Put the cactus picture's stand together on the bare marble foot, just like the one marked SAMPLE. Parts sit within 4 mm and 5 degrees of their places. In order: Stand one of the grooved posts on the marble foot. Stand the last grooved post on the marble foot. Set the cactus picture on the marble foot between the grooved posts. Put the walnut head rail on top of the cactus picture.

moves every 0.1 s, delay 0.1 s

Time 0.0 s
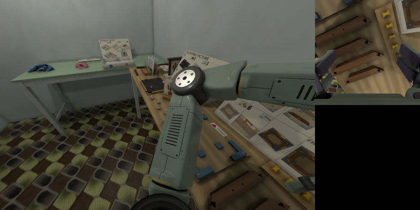C538 R589571267504599512600496497120e525538320 E504537

hold
R500497500
R500490500e500491500
R500482500e500482500
R500477499e500477500
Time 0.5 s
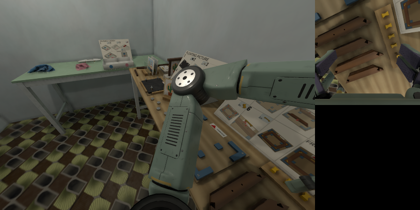C538 R589570267504599512600496497120e525537320 E504537

R500476500e500477499
R500478500e500479500
R500484500e500481501
R500493500e500489501
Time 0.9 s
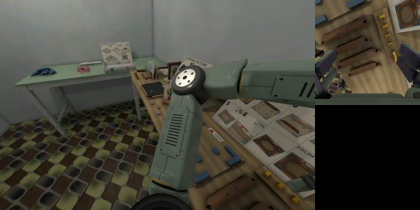C538 R589570267504599512600496497120e525538320 E504537

hold
hold
hold
hold
hold
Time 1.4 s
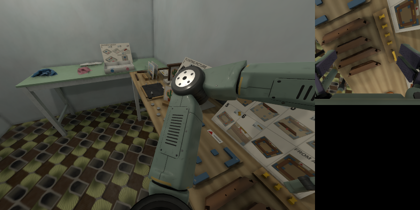C538 R589571267504599512600496497120e525537320 E504537

B501501500
B502503499
B503505498
B505507497
B506509496
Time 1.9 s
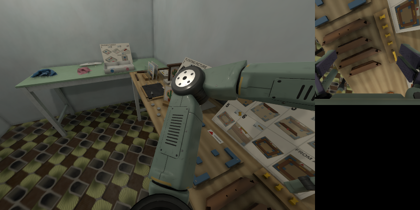C538 R589571267504599512600496497120e525537320 E504537

B508511495
B509513495
B510515494
B511517493
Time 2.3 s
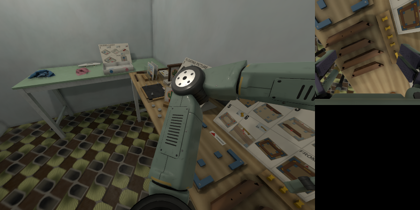C538 R589571267504599512600496497120e525537320 E504537

B513520492
B515521492
B516522491
B517524490
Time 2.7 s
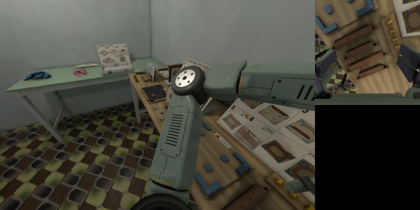C538 R589571267504599512600496497120e524537321 E504537

B518526489
B519528489
B520530488
B522532487
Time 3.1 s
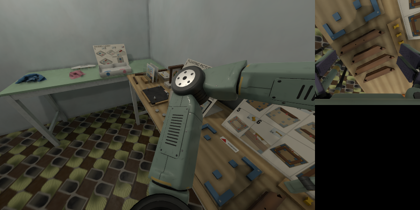C538 R589571267504599512600496497120e525537320 E504537

B523533487
B523534487
B524535486
B526537484
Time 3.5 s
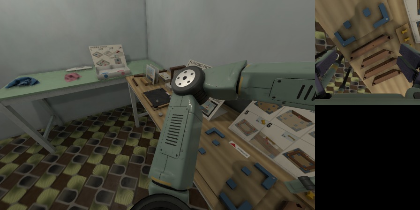C538 R589571267504599512600496497120e525537320 E504537

B526537484
B528539484
B528541484
B529541484
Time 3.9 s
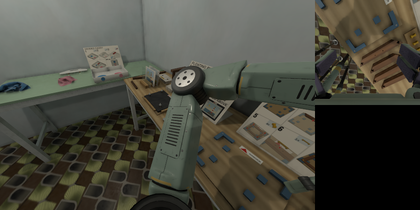C538 R589571267504599513600496497120e525537320 E504537

B529542483
B530543482
B531544482
B531543482
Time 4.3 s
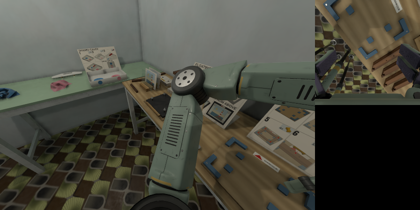C538 R589571267504599512600496497120e525537320 E504537

B531545481
B531545482
B531545482
B532546481
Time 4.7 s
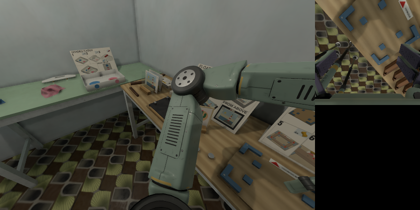C538 R589571267504599512600496497120e525537320 E504537

B532545482
B532546482
B532546481
B532545481
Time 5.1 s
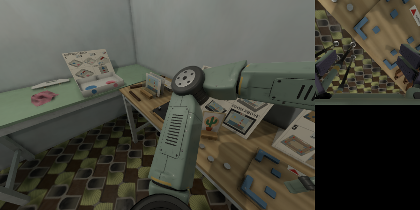C538 R589571267504599513600496497120e525537320 E504537

B531544482
B531545482
B531545482
B531544482
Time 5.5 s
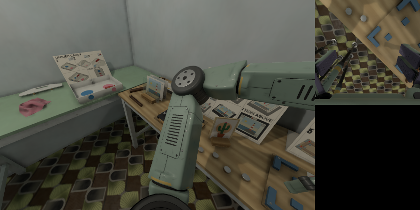C538 R589571267504599512600496497120e525537320 E504537

B531543482
B530543483
B529542483
B529542483
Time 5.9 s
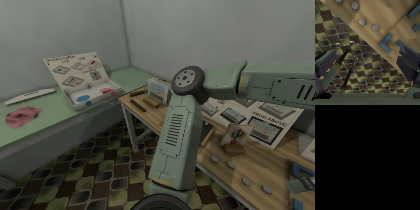C538 R589571267504599512600496497120e525537320 E504537

B528540483
B527538485
B526538485
B526537485
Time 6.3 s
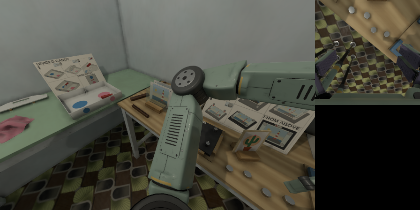C538 R589571267504599512600496497120e525537320 E504537

B524535486
B523534486
B523533486
B522531487
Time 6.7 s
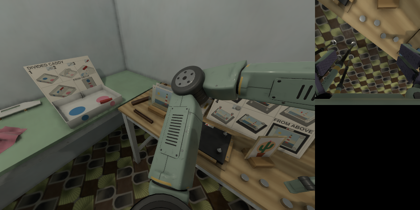C538 R589571267504599512600496497120e524537321 E504537

B520529488
B519528489
B518526490
B517525490
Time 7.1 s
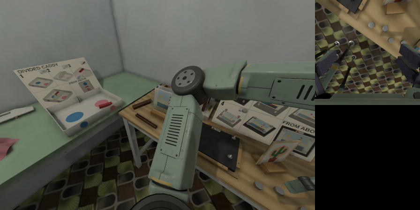C538 R589571267504599512600496497120e525537320 E504537

B516523491
B514521492
B513519492
B512517493
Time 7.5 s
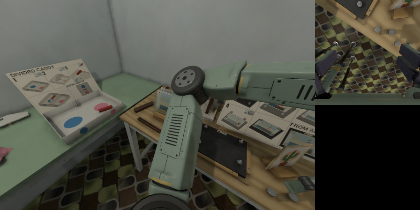C538 R589571267504599512600496497120e525537320 E504537

B511515494
B509513495
B507511495
B506509496
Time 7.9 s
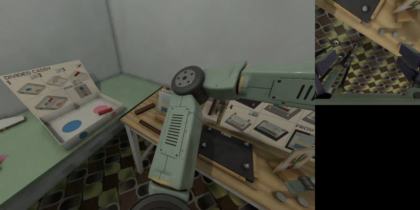C538 R589571267504599512600496497120e525537320 E504537

B505507497
B503505498
hold
hold
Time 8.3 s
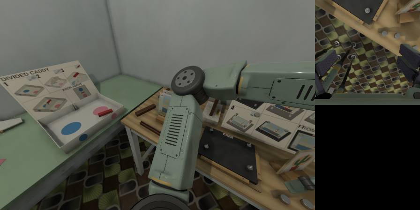C538 R589571267504599512600496497120e525537320 E504537

hold
hold
hold
R500500508501505500460
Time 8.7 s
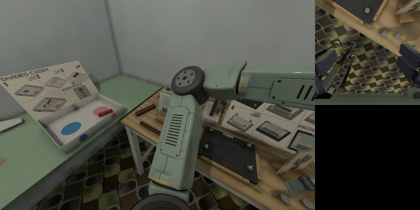C538 R589571267504599512600496497120e525537320 E504537

R499501518502511499460
R492504530504519500460
R483507539505526502460e466513514
R474510542506529504460e450505511
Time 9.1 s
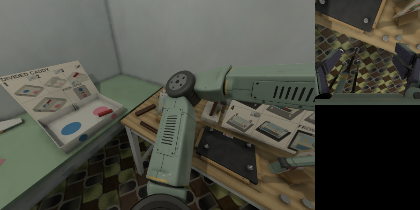C538 R586572277507599515597497475103e521542324 E504537

R466511540507529506460e444502507
R462512538507528507460e441501502
R460513537507527508460e442503498
R459513535506526509464e442503493
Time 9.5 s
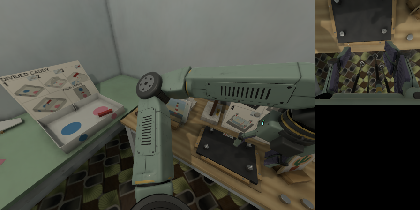C538 R571577294507597521577508437066e497544327 E504537

R457514535506526511500e441501488
R456514534505526512500e444503485
R456514532504525512500e446501479
R457514532504525514500e450500477
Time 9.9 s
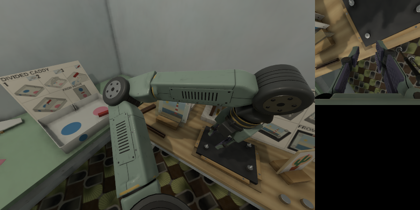C538 R552584310501596527544524413035e471546323 E504537

R458513530503526515500e458500476
R458513529501526517500e465504480
R457513528500526519500e470500478
R461512524498524521500e479497483
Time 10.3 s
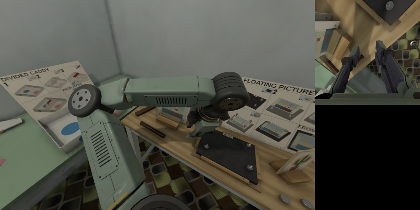C538 R533590323491595531501532405035e452548313 E504537

R463511521497524523500e488491485
R465511519494523524500e495486487
R467511516493521524500e501488492
R471514514493518522500
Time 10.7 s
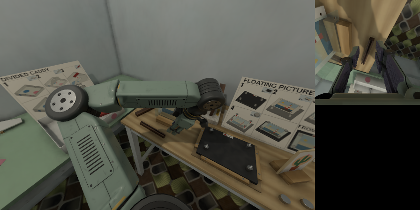C538 R518594331473591532464521409035e445545305 E504537

R476516512493514518500
R485517508496508511500
R495515504
R500509502
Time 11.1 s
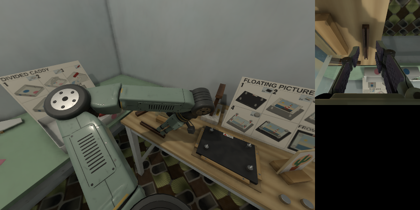C538 R507602336457585530442500418035e444544305 E504537

hold
R501500500500500500500
hold
R500501500
R498503501
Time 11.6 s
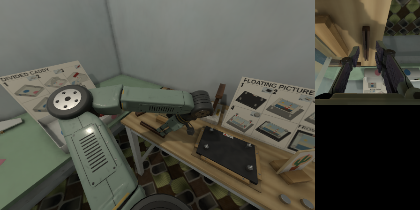C538 R508604336457585531442500418035e445545306 E504537

R497507503
R497514505
R496519505
R497520504
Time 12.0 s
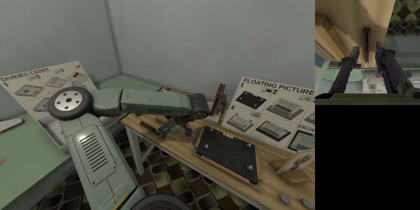C538 R506608338457585530442500418035e444547306 E504537

R499519502
R501514501
R501508500
hold
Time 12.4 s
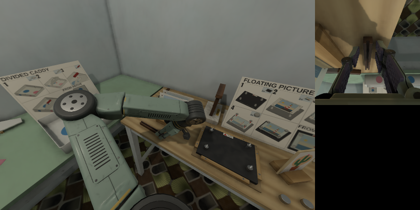C538 R506615339457585530442500418035e444550307 E504537

hold
R500500500
hold
R500500500500500500465
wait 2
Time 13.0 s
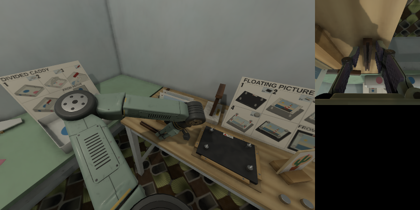C538 R506616339457585531442500418033e444550308 E504537

hold
hold
hold
R500499500
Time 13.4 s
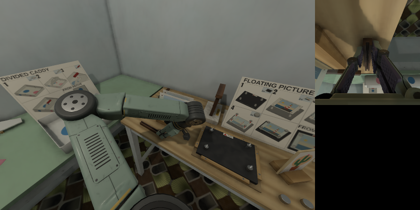C538 R506616339457585531442500418018e444550308 E504537

R500491500
R500480500500500499500
R499465499501501495500e489493485
R499453499503501491500e481495478
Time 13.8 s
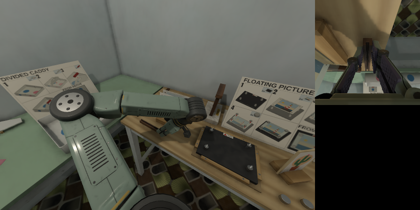C538 R506610339458586531442501419017e443549306 E504537

R498446498504501487500
R499447498504501485500e478492468
R501446501504500483500e481488467
R503447506505497482500e488493477
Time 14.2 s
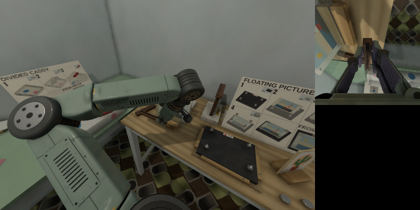C538 R506586338477590536443518420017e434546294 E504537

R506449515506490482500
R510453524506484482500
R514459530505480482500
R515463534505477483500e517490516
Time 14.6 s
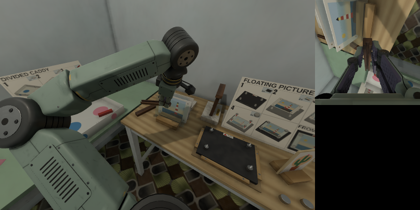C538 R508567344494591541461536415017e433542289 E504537

R516465538504475483500e522489519
R517470539504475484500
R518473541504473485500
R518474541503472485500e530490523
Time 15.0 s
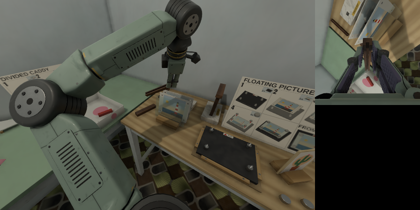C538 R516550362501589545510545411017e442536296 E504537

R518477542503472485500e532501531
R518480542503471485500e534499527
R518482543503469485500e537494521
R518484542504469486500e541498523
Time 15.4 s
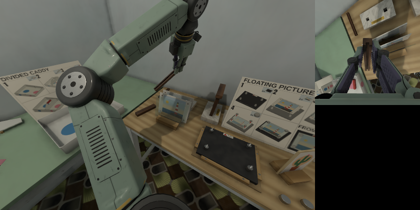C538 R523542378501588547550540423017e456533307 E504537

R518488541505468488500e543499522
R517494540505467489500
R516498537506466490500
R515503535507466491500
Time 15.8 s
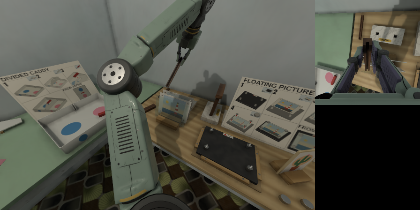C538 R531536398493586550589528465017e475531316 E504537

R513510532509467493500
R511516527510468496500
R509522523512469498500
R508527519513470500500
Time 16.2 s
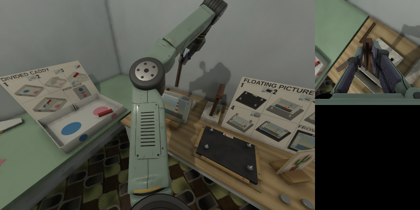C538 R536541411475581553597521515017e493532320 E504537

R505531516514472502500
R505533514515474503500
R505535513517475503500
R505535512517477502500
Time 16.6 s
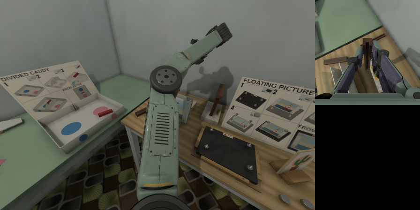C538 R538554418450568554581515557017e505538324 E504537

R505533510517481502500
R504530508515484503500
R503524505509491502500
R502518502
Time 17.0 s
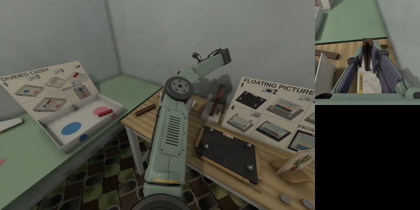C538 R540567421435555552563502577017e515548328 E504537

R500510500
R499503500500500500500
hold
hold
R500500500
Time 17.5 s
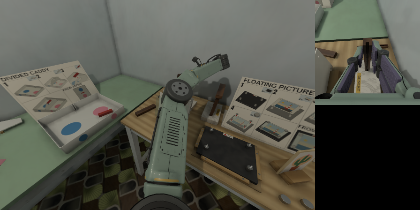C538 R540572422433553552561500579017e516551329 E504537

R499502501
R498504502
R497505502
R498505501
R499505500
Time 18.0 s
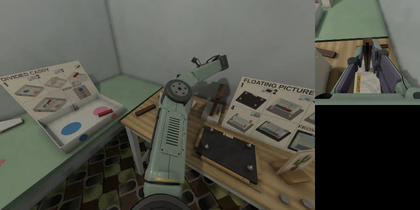C538 R539573423433553552561500579017e515552329 E504537

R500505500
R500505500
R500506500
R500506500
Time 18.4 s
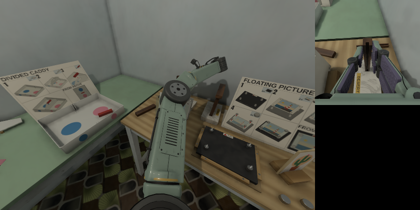C538 R539575423433553552561500579017e514552329 E504537

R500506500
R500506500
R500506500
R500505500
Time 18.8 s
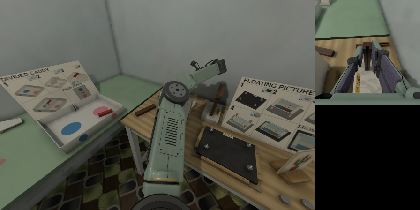C538 R539578423433553552561500579017e514553330 E504537

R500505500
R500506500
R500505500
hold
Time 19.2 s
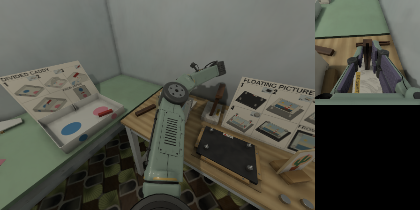C538 R539580423433553552561500579017e513554330 E504537

hold
hold
R500500500500500500518
hold
hold
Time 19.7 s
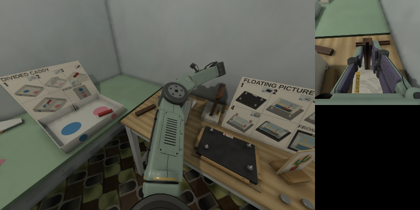C538 R539581423433553552561500579017e513555330 E504537

hold
hold
hold
R502494499
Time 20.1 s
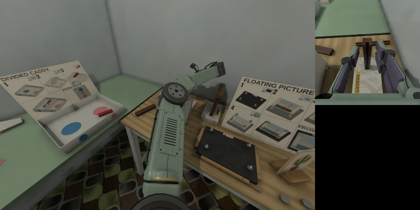C538 R539581423433553552561500579036e513555330 E504537

R505485496
R507473494500500499500
R508462495500501498500
R506464496
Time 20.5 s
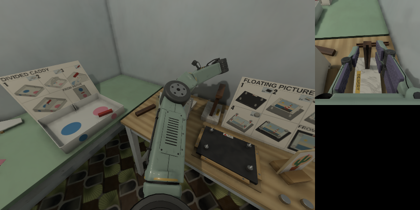C538 R541574421433553552561500579036e515552329 E504537

R503472497500500501500
R502484498500499502500
hold
R500499500
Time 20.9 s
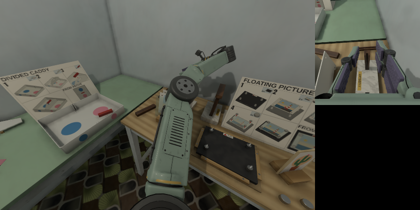C538 R543562420433553552561500579036e520547326 E504537

hold
hold
B502501501
B510506505
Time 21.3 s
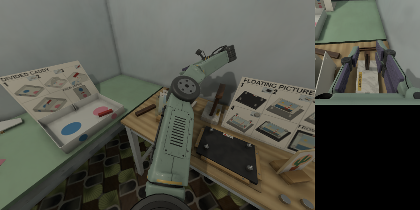C538 R543562420433553552561500579036e520547326 E504537

B521514510
R498502502500500500500 B531521514
R498502502 B540527518
B547531521
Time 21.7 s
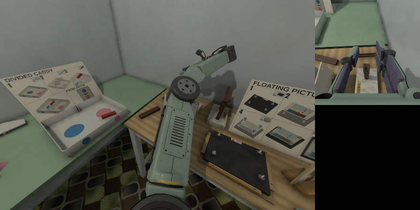C538 R543562420433553552561500579036e518547329 E504537

B551534523
B552535524
B552535525
B549533523
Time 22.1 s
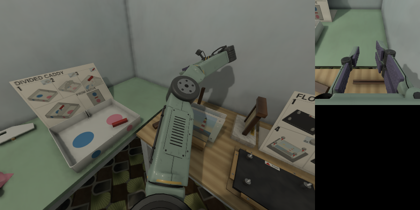C538 R543562420433553552561500579036e520547326 E504537

B544530520
B536524517
B527518513
B517511508
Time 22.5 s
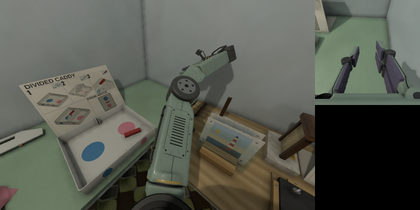C538 R543562420433553552561500579036e520547326 E504537

B507505503
hold
hold
hold
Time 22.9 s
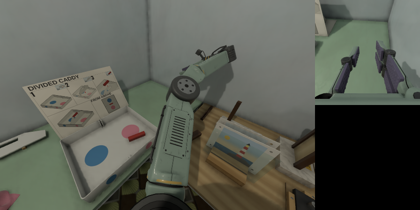C538 R543562420433553552561500579036e520547326 E504537

hold
hold
hold
hold
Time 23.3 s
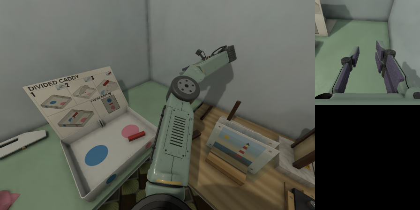C538 R543562420433553552561500579036e520547326 E504537

E498500
E484499
E456498
E423497
E392496
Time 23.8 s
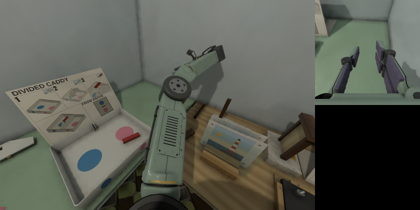C537 R530562422430553548556500583036e514547327 E500537

E369496
E360495
E364495
E383496
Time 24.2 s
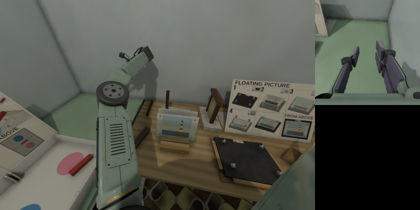C536 R417562406415553501501500600036e456548318 E467536

E414497
E449498
hold
hold
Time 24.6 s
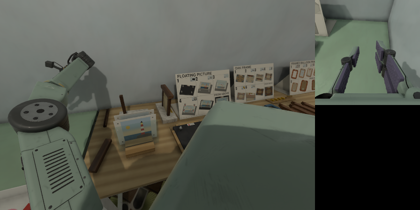C536 R359563365420553470465500594036e426548296 E446535

hold
hold
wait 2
R501501499499503497500
R502502499498508493500
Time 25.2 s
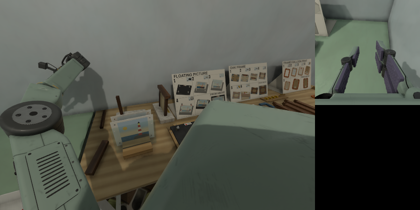C535 R356563363421553469464500593036e425548295 E445535

R504503498496514488500
R506504497495520484500
R508505497494525483500
R510507497492528484500
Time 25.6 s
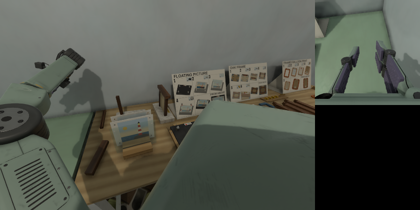C535 R358564362425564481484510598036e420545286 E445535

R512509498492530486500
R514510498491531488500
R516510498491532491500
R518512498491534493500
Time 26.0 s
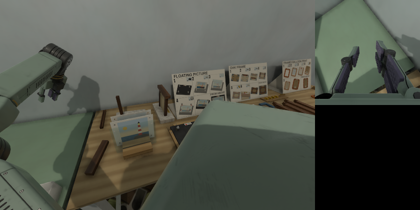C535 R363568361437577503530521593036e412543272 E445535

R520513498490535495500
R522514499489536498500
R525515499488537501500
R525516499488536502500
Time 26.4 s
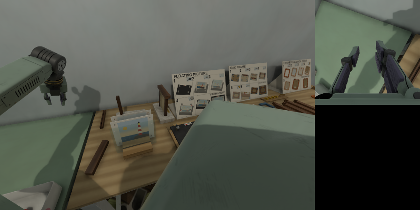C535 R372573360449583521574530561036e406545260 E445535

R526516499489536504500
R527516500489537506500e492512486
R525516499489537508500
R524515499489538509500
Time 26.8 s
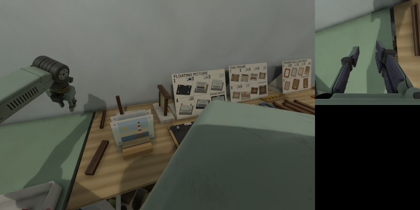C535 R384580360458585532590542508036e403549252 E445535

R522513499490537510500
R522513499490537511500
R520512499491536512500
R519512499491538514500
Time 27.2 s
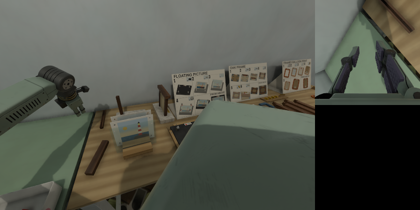C535 R393585359464584540575551459036e401553247 E445535

R517510499492538515500
R516509500492536516500
R514508499492536517500
R513508499493536518500
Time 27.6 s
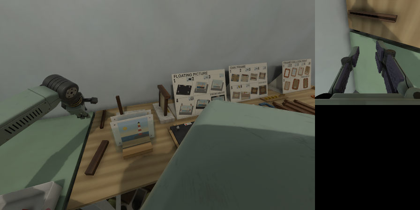C535 R402591359471583548521555419036e399555243 E445535

R511508499493536519500e497509492
R511507499493536520500
R511506500494536520500
R510507499494535520500
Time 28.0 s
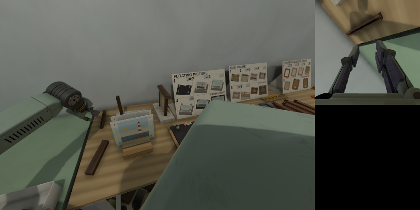C535 R407594359476581554460542419036e398558239 E445535

R509508499495534521500
R510508500496534522500
R509510501496530520500
R506513501497525517500
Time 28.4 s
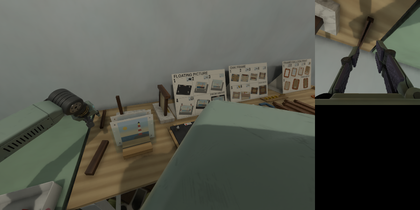C535 R412597358480578560415516450036e398559236 E445535

R503515502498515510500
R500515503
R500510502
R500503501
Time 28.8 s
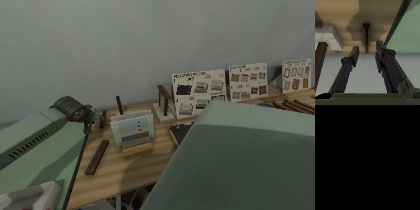C535 R413602359482577562404500472036e397562235 E445535

hold
hold
R499504501
R499508502
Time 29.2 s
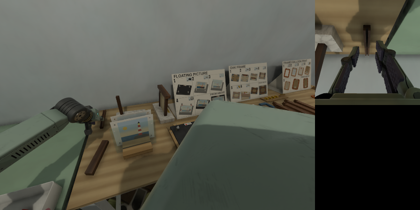C535 R413604360482577562404500472036e397562236 E445535

R499514504
R500519505
R500520506
R500518505
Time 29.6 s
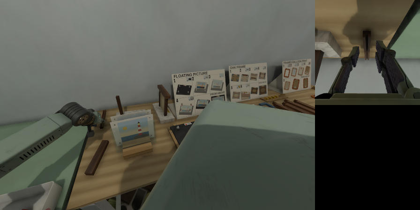C535 R413611361482577561404500472036e397565237 E445535

R499513503
R499508502
R500504501
hold
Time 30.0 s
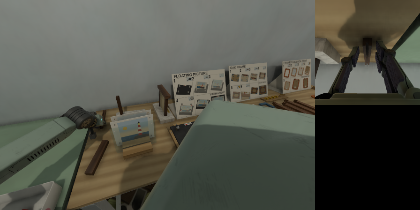C535 R412616363482577561404500472036e396568239 E445535

hold
R500500500500500500465
hold
hold
hold
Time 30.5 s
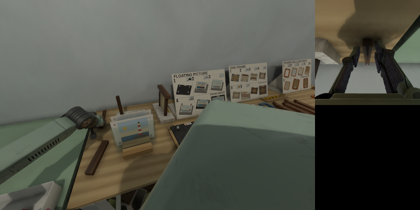C535 R413616363482577562404500472032e396568239 E445535

hold
hold
R500498500
R500490500
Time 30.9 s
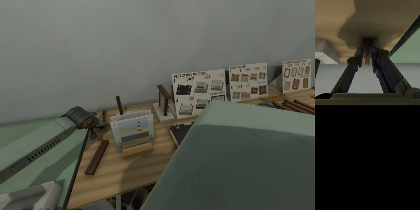C535 R413616363482577562404500472017e396568239 E445535

R500479500
R504464498499498498500
R510451496498496496500e506475504
R514444495497494495500e508471507
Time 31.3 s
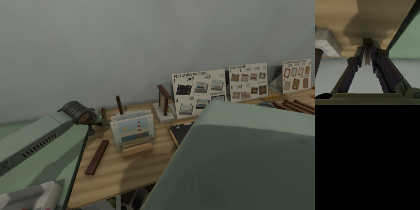C535 R413607363482577561404501471017e397563239 E445535

R516441495497493494500e510469509
R517442495497493494500e509475512
R518441495496493494500e507484518
R519443497496492492500e506491527
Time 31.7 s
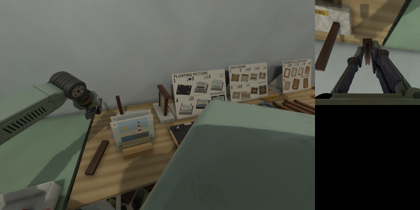C535 R419585361483581557408507463017e401551242 E445535

R522444501497490490500e509489533
R526450508497488487500e513490541
R531455515496487484500e518486544
R533470525496486480500
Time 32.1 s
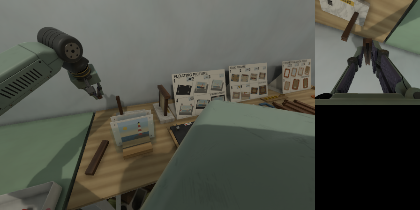C535 R428561360487586550415517450017e405546256 E445535

R534484532497484478500
R534497536497484476500
R532505536496485476500
R528509532494485475500
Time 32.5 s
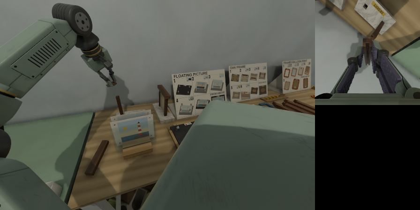C535 R444549373507590543441539429017e414542275 E445535

R524512525492485474500
R520514518490485473500
R517515512488486474500
R514515506486488475500
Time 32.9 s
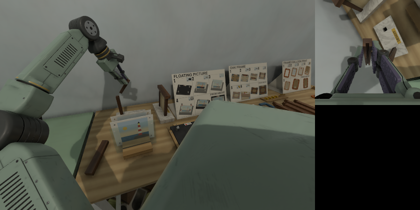C535 R455554385533587536476545414017e418548287 E445535

R511516501485489476500
R509517499483489476500e496521505
R508517498482490477500
R507517497483492480500
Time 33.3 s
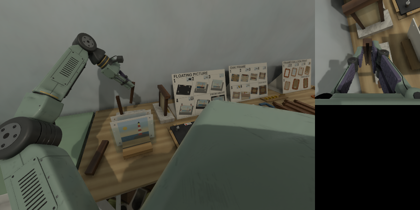C535 R461561386559577525507526404017e418557292 E445535

R507519497485494483500
R504518499491496489500
R501516500
R500509500
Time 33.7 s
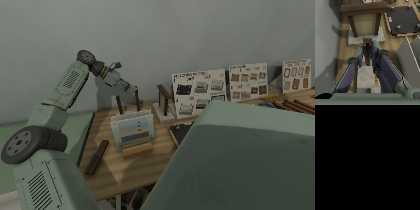C535 R463569385575564517520502402017e416567293 E445535

hold
hold
hold
R500501500
R500504499
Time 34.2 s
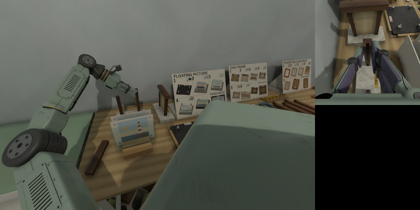C535 R463571385575564517520502402017e415569292 E445535

R500506499
R500506499
R501505500
R501505500
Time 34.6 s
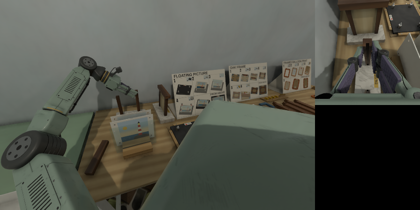C535 R463574385575564517520502402017e414570292 E445535

R500506500
R500506500
R500506500
R500505500
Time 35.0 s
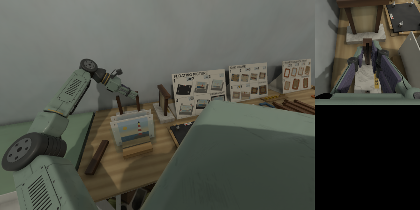C535 R464576385575564517520502402017e414572291 E445535

R500505500
R500506500
R500506500
R499506500
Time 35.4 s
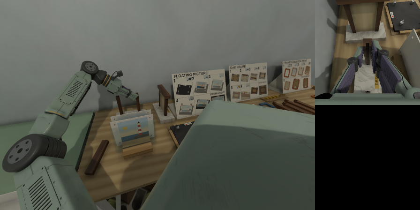C535 R464579385575564517520502402017e413573291 E445535

R499506500
hold
R500501500
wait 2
R500501500500500500519
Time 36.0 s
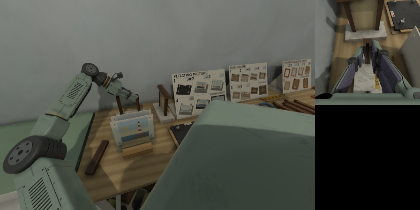C535 R464580385575564517520502402017e413574291 E445535

hold
R500500500
hold
hold
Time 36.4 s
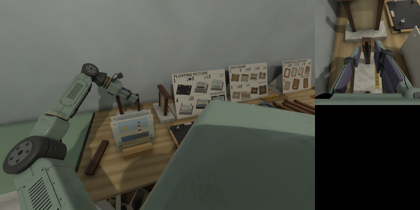C535 R463581385575564517520502402033e413575290 E445535

hold
R499496500
R496488499
R497478498499498501500
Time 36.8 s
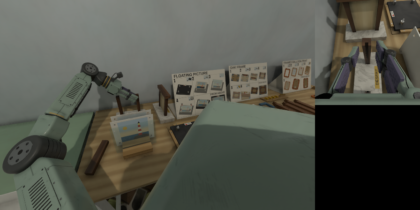C535 R463580385575564517520502402036e413574291 E445535

R508469497498494505500
R523467495497490509500
R537474495496486511500
R546481496496483512500
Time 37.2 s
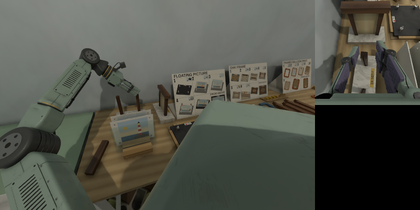C535 R469567383566571523531501405036e414564290 E445535

R550486496497481512500
R552488496498481511500e517467503
R553490496499482509500e520486516
R555492497500484506500e524495524
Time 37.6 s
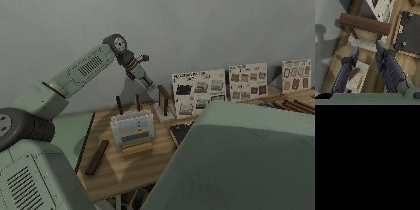C535 R491561382545582535556505417036e420548289 E445535

R558495497501486504500e529496527
R560497496501488503500e533501531
R560501496500491500500e534501529
R560504497500494498500e535506528
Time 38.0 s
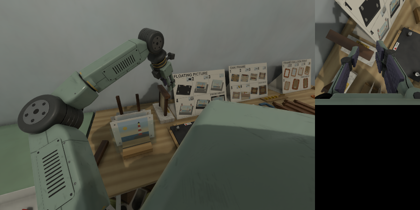C535 R517559380532585543571509430036e432546301 E445535

R560506496500497496500e535509526
R562509496499500494500e534507522
R559511497499501493500e531506518
R561512496499502492500
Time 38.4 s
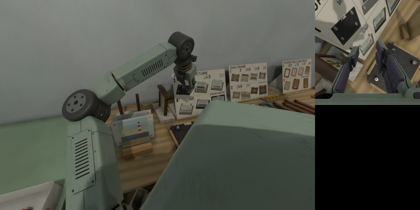C535 R544562379535583543574504432036e448548312 E445535

R560512495499502492500
R559511494498501493500
R559510493498500493500
R558509491499497494500
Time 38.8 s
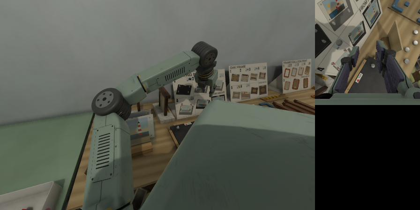C535 R570567377544580540573494431036e463551319 E445535

R558507487499493495500
R554506485498491496500
R548509485498490497500e542498501
R535513491499491498500
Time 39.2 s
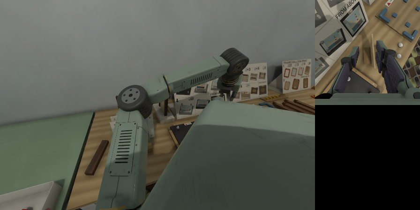C535 R595570371545578543579487440036e482549321 E445535

R518516498
R504514503
R499508503500500500500
R499502501
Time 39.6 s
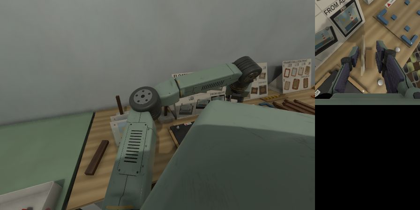C535 R602576370543578545582486445036e490551322 E445535

hold
hold
R500503503
R500507506
R500514508500501500500
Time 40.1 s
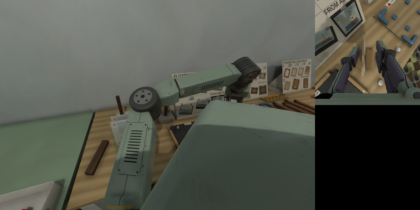C535 R602577370543578545582486445036e490551322 E445535

R500519509
R500521506
R500519501
R500514499
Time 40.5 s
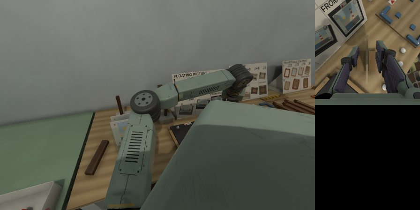C535 R602583373543578545582486444036e490555323 E445535

R501509499
R501504499
R500501499
hold
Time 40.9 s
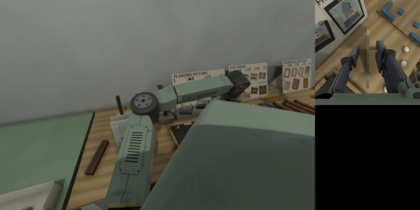C535 R602589373544578545582486444036e489557324 E445535

hold
R500500500500500500464
hold
hold
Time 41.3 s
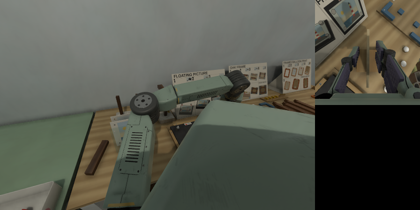C535 R602589373544578545582486444032e489557324 E445535

hold
hold
hold
hold
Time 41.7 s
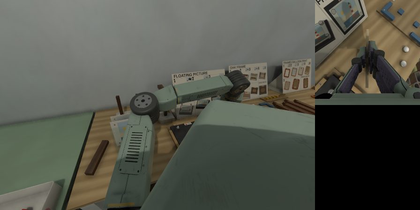C535 R602589373544578545582486444005e489557324 E445535

hold
R500498500
R499490501
R496479501
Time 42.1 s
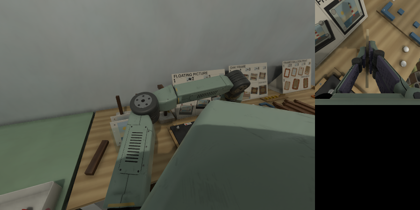C535 R602589373543578545582487444004e489557324 E445535

R489466502501502501500
R481456504501505503500
R470452504502508505500
R461456503502511507500
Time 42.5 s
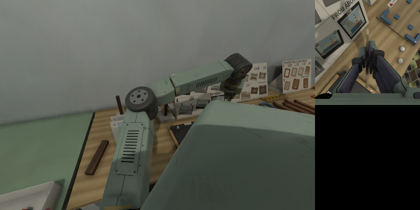C535 R597575374544578544580489441004e487551322 E445535

R455458503503513507500e478495498
R453461503503513507500e479500499
R450466502503512508500
R448468500502510508500
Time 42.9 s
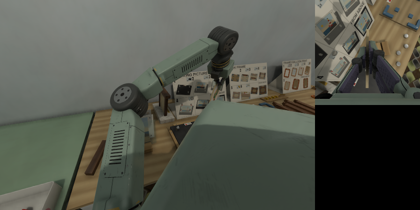C535 R576554375543581539567500426004e478547320 E445535

R445471499502508508500
R445475499502506508500
R443477498502504508500
R442479496502502508500
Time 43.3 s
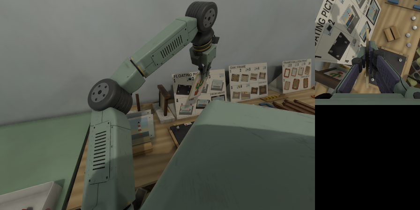C535 R552542375538585537558510419004e466542315 E445535

R442482496502500507500e472493486
R441484496501499507500e472495486
R439486497501499507500e472495484
R439487497501500506500e472496483
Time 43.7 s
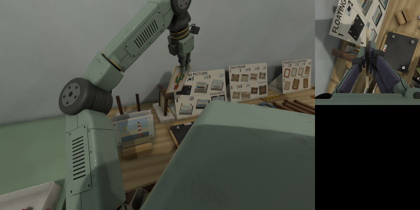C535 R527534373530587540556518419004e453538309 E445535

R439491499500501505500e472501484
R439494502499503503500e473501483
R438498505498505500500e473504484
R440501507497508498500e478510490
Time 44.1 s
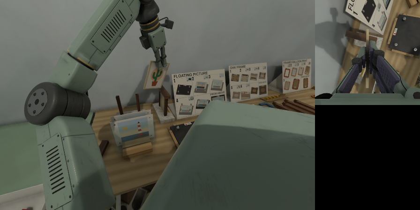C535 R500530373527588539551521417004e440538302 E445535

R444506511496510495500
R445511514495512492500
R449514516495514490500
R453515516495514489500
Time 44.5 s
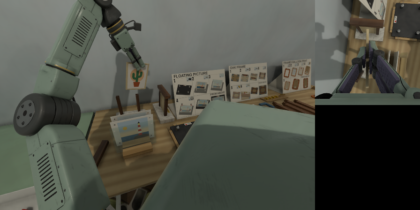C535 R475533377541587527538511408004e433543299 E445535

R457516516496513489500
R464516514497511490500e517492508
R477513508499507494500e511491503
R488509504500503498500e504498500
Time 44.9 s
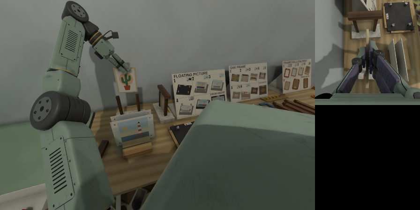C535 R459539383558580514522501403004e437544303 E445535

R495506502500501500500e500501499
hold
hold
hold
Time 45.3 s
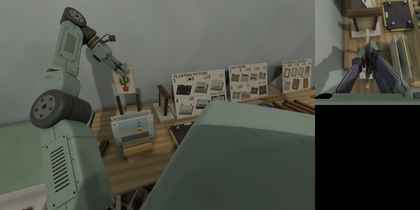C535 R456542384560579512520500402004e438544303 E445535

hold
R500501500
R501503500
R501504501
R500505501500499500500
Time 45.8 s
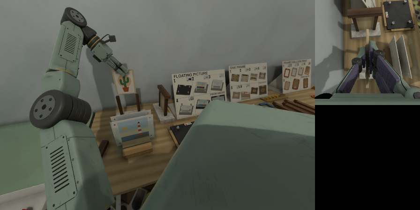C535 R456543384560579512520500402004e437544303 E445535

R500506500
R500506500
R500505500
R500505500
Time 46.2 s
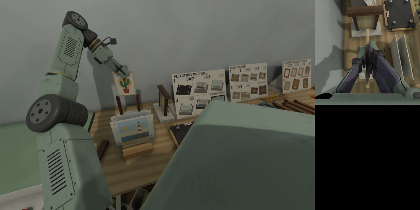C535 R456545384560579513521500402004e434547303 E445535

hold
hold
hold
R501504500
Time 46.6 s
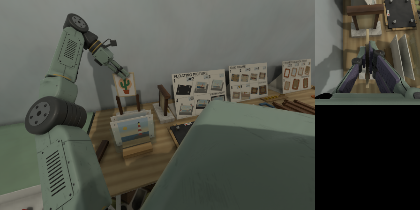C535 R456547384560579513521500402004e433548302 E445535

R501510500
R499519500
R499525500
R500529500
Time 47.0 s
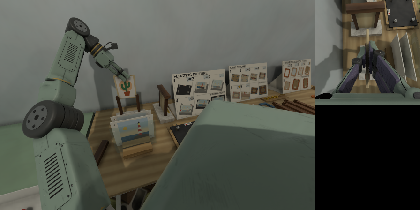C535 R456551384560579513521500402004e430552301 E445535

R500530500
R499531500
R499531500
R500531500
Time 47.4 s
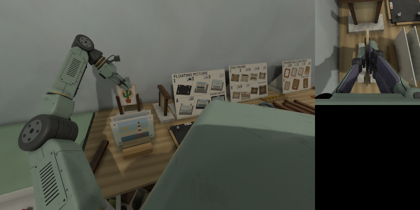C535 R456564384560579513521500402004e423562299 E445535

R500530500
R500525500
R500521500
R500516500
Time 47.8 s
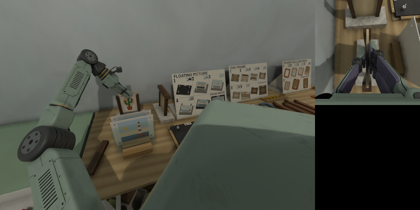C535 R456577384560579513521500402004e418570296 E445535

R499512500
R500508500
R500505500
R500503500
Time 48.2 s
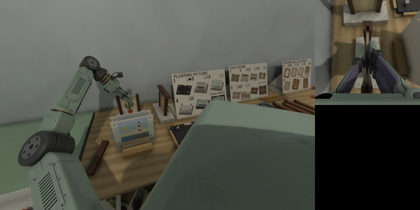C535 R456583384560579513521500402004e417574295 E445535

R500502500
hold
hold
R500502500500500500540
R500502500500500500540
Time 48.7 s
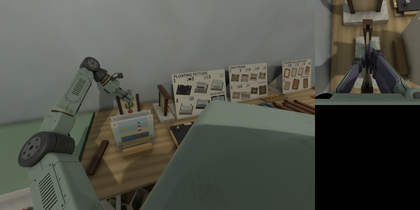C535 R456583384560579513521500402004e417575295 E445535

R500502500500500500540
R500500500500500500540
R500499500500500500533
hold
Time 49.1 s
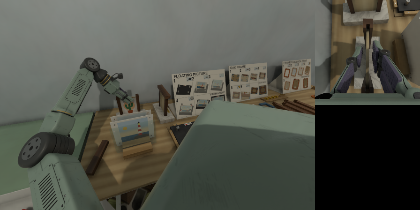C535 R456584384560579513521500402025e416575295 E445535

hold
hold
hold
hold
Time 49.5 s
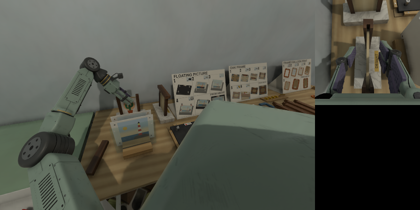C535 R456584384560579513521500402050e417575295 E445535

R499495500
R496485499
R492471497500499501500
R488457493499497503500
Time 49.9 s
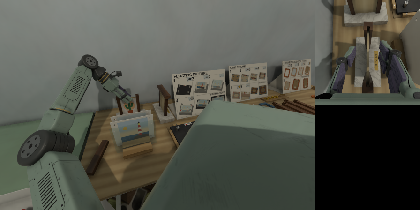C535 R455579384560579513521500402050e417573295 E445535

R487451486498492506500
R487453478497485509500e493459476
R487463471497480511500e486461464
R486470467497477512500
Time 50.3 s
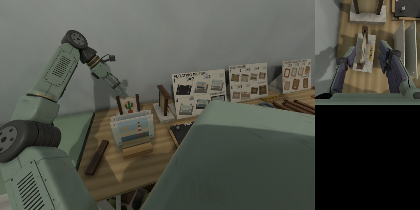C535 R450561378552584518533500406050e417558291 E445535

R486478463497475511500
R484487459497474510500
R483497455498474508500e483491452
R482504452498473506500e483498450
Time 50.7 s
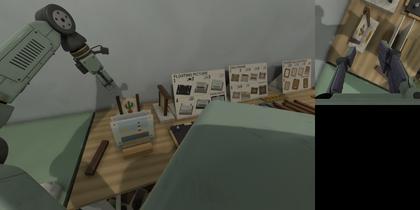C535 R443551360524592530569506428050e410545271 E445535

R480511451499473504500
R481516452500474502500
R482525453501475501500
R485533457501478499500
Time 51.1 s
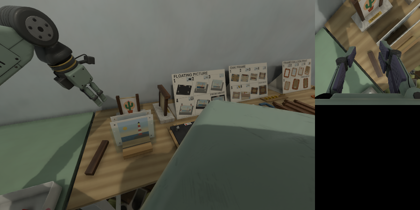C535 R436556341507593536590510457050e403545247 E445535

R488542460501481497500
R491548467501486496500e496524452
R493553473501490495500e498528457
R495556477501492495500e499533463
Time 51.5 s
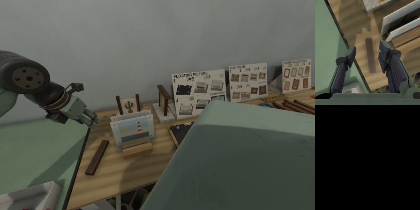C535 R430576322499592539599508486050e401554223 E445535

R497554481501493495500e500535470
R498549486500495495500e500534477
R499539491500497497500
R500527497
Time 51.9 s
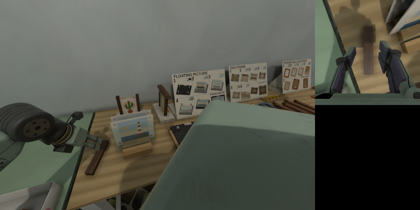C535 R429596315501591541600501495050e400569209 E445535

R500514501
R500506501
hold
hold
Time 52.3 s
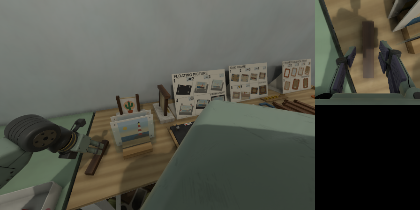C535 R429605315501591541600500496050e400573207 E445535

hold
R500503501
R500509502
R501515503
R501520503
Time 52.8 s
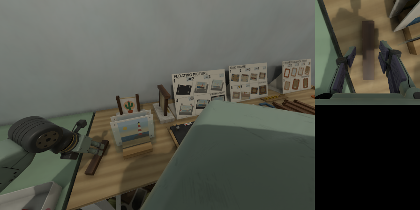C535 R429607315501591541600500496050e400574208 E445535

R500520503500499500500
R500518503
R501513502
R501508501
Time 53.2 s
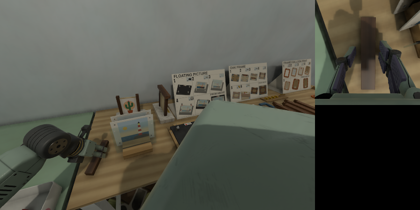C535 R429615317501591541600500497050e400578208 E445535

hold
R500501500
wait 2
R500500500500500500460
R500500500500500500460
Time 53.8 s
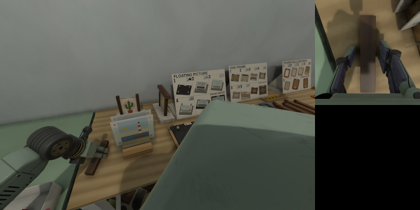C535 R429617317501591541600500497050e400579208 E445535

R500500500500500500460
R500500500500500500460
R500500500500500500460
hold
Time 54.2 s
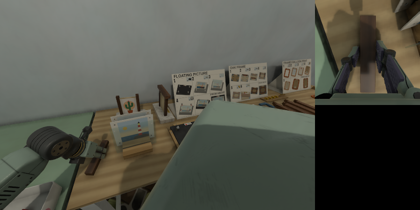C535 R429617317501591541600500497032e400579208 E445535

hold
hold
R500495500
R500486500
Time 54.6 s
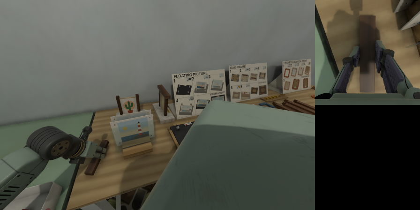C535 R429617317501591541600500497032e400579208 E445535

R500471501500501501500
R500456502499503503500
R500446502498504505500
R500441503498505506500
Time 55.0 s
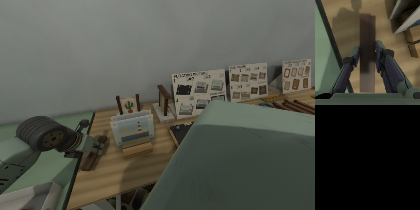C535 R429605317500591540600502495032e400571210 E445535

R501441506498506506500
R503441509498508507500
R507444518498512507500e504466533
R512453530498516507500e504471545
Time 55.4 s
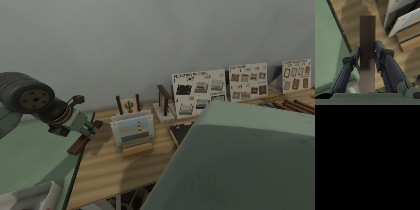C535 R430579320495592538598512485032e401555218 E445535

R516465541497520507500
R520476547498523506500
R522486551499524505500
R523494554499525505500
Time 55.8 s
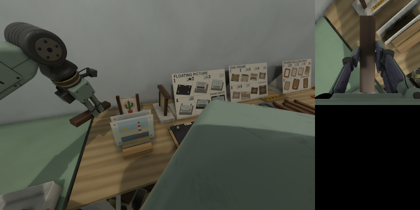C535 R436562335497594535588519457032e404544240 E445535

R523499554500524503500
R523501554500525502500
R521503553499526500500
R520504550499525498500
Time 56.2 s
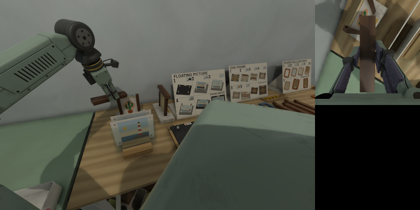C535 R445561356504594533569521431032e409542266 E445535

R517503545497524494500
R513503537494522491500
R509506528493519488500
R505510519493516487500
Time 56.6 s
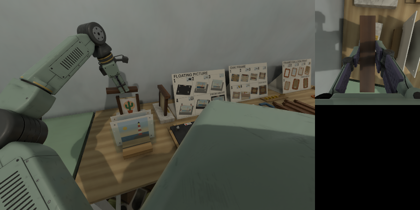C535 R454561378524595521536511407032e420547288 E445535

R502512511495511490500
R501515505498504496500
R500512501
R500506500500500500500
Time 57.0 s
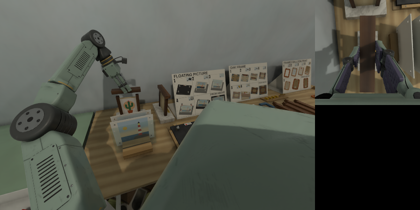C535 R456566384540591509520500402032e427552298 E445535

hold
hold
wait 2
R499501500
R499503500
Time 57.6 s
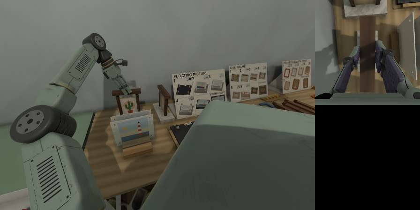C535 R456568384540591508520500402032e426553298 E445535

R499505500
R500506500
R500506500
R500505500
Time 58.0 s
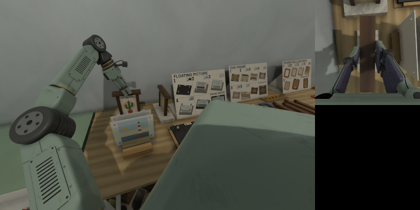C535 R456570384540591508520500402032e425554298 E445535

R500505500
R500505500
R500505499
R500505499
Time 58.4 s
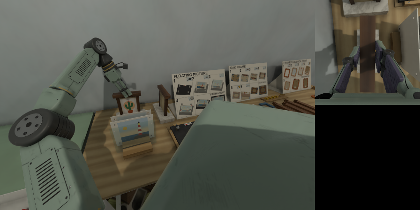C535 R456572384540591508520500402032e424555298 E445535

R500504500
R500503500
hold
hold
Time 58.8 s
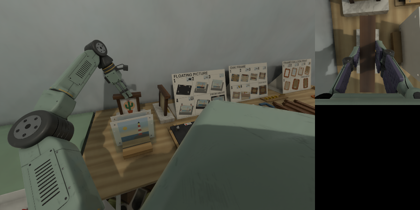C535 R456574384540591509520500402032e423556297 E445535

R500501500500500500528
hold
hold
hold
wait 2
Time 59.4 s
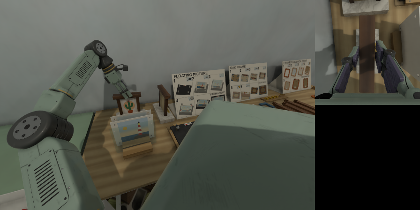C535 R456574384540591509520500402038e423557297 E445535

hold
hold
hold
R499495500
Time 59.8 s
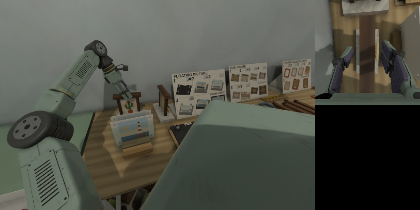C535 R456574384540591509520500402060e423557297 E445535

R498489500
R498481496501500501500
R499474490502500503500
R501472482504499505500
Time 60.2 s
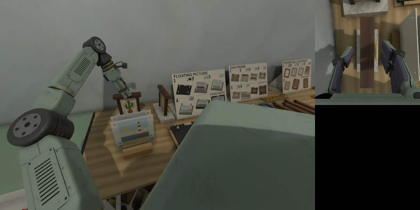C535 R455571384540591509520500402060e424554297 E445535

R504477475506498507500
R507482470507498509500
R508484468507498510500
R508487470507498509500
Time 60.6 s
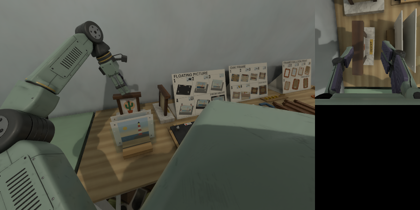C535 R456560375531594516522510403060e418547287 E445535

R507489473506499508500e489493477
R505492479504499506500e493495484
R504496487502499504500
R502498494501500502500
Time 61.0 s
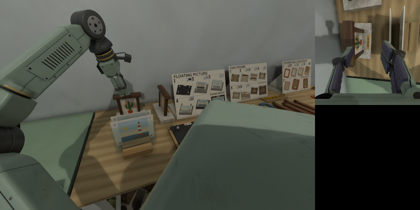C535 R460555361517595528522524405060e414544276 E445535

hold
hold
hold
hold
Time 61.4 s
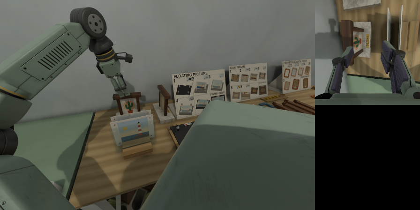C535 R460554360515595529522525406060e413543275 E445535

hold
hold
hold
hold
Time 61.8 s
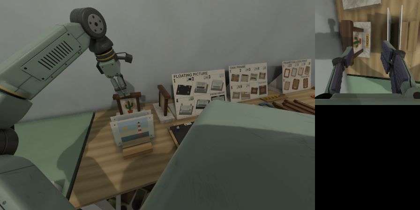C535 R460554360515595528522525406060e413543275 E445535

hold
hold
hold
hold
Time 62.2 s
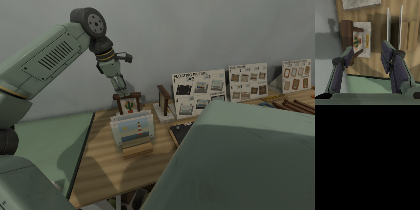C535 R460554360515595528522525406060e413543275 E445535

done
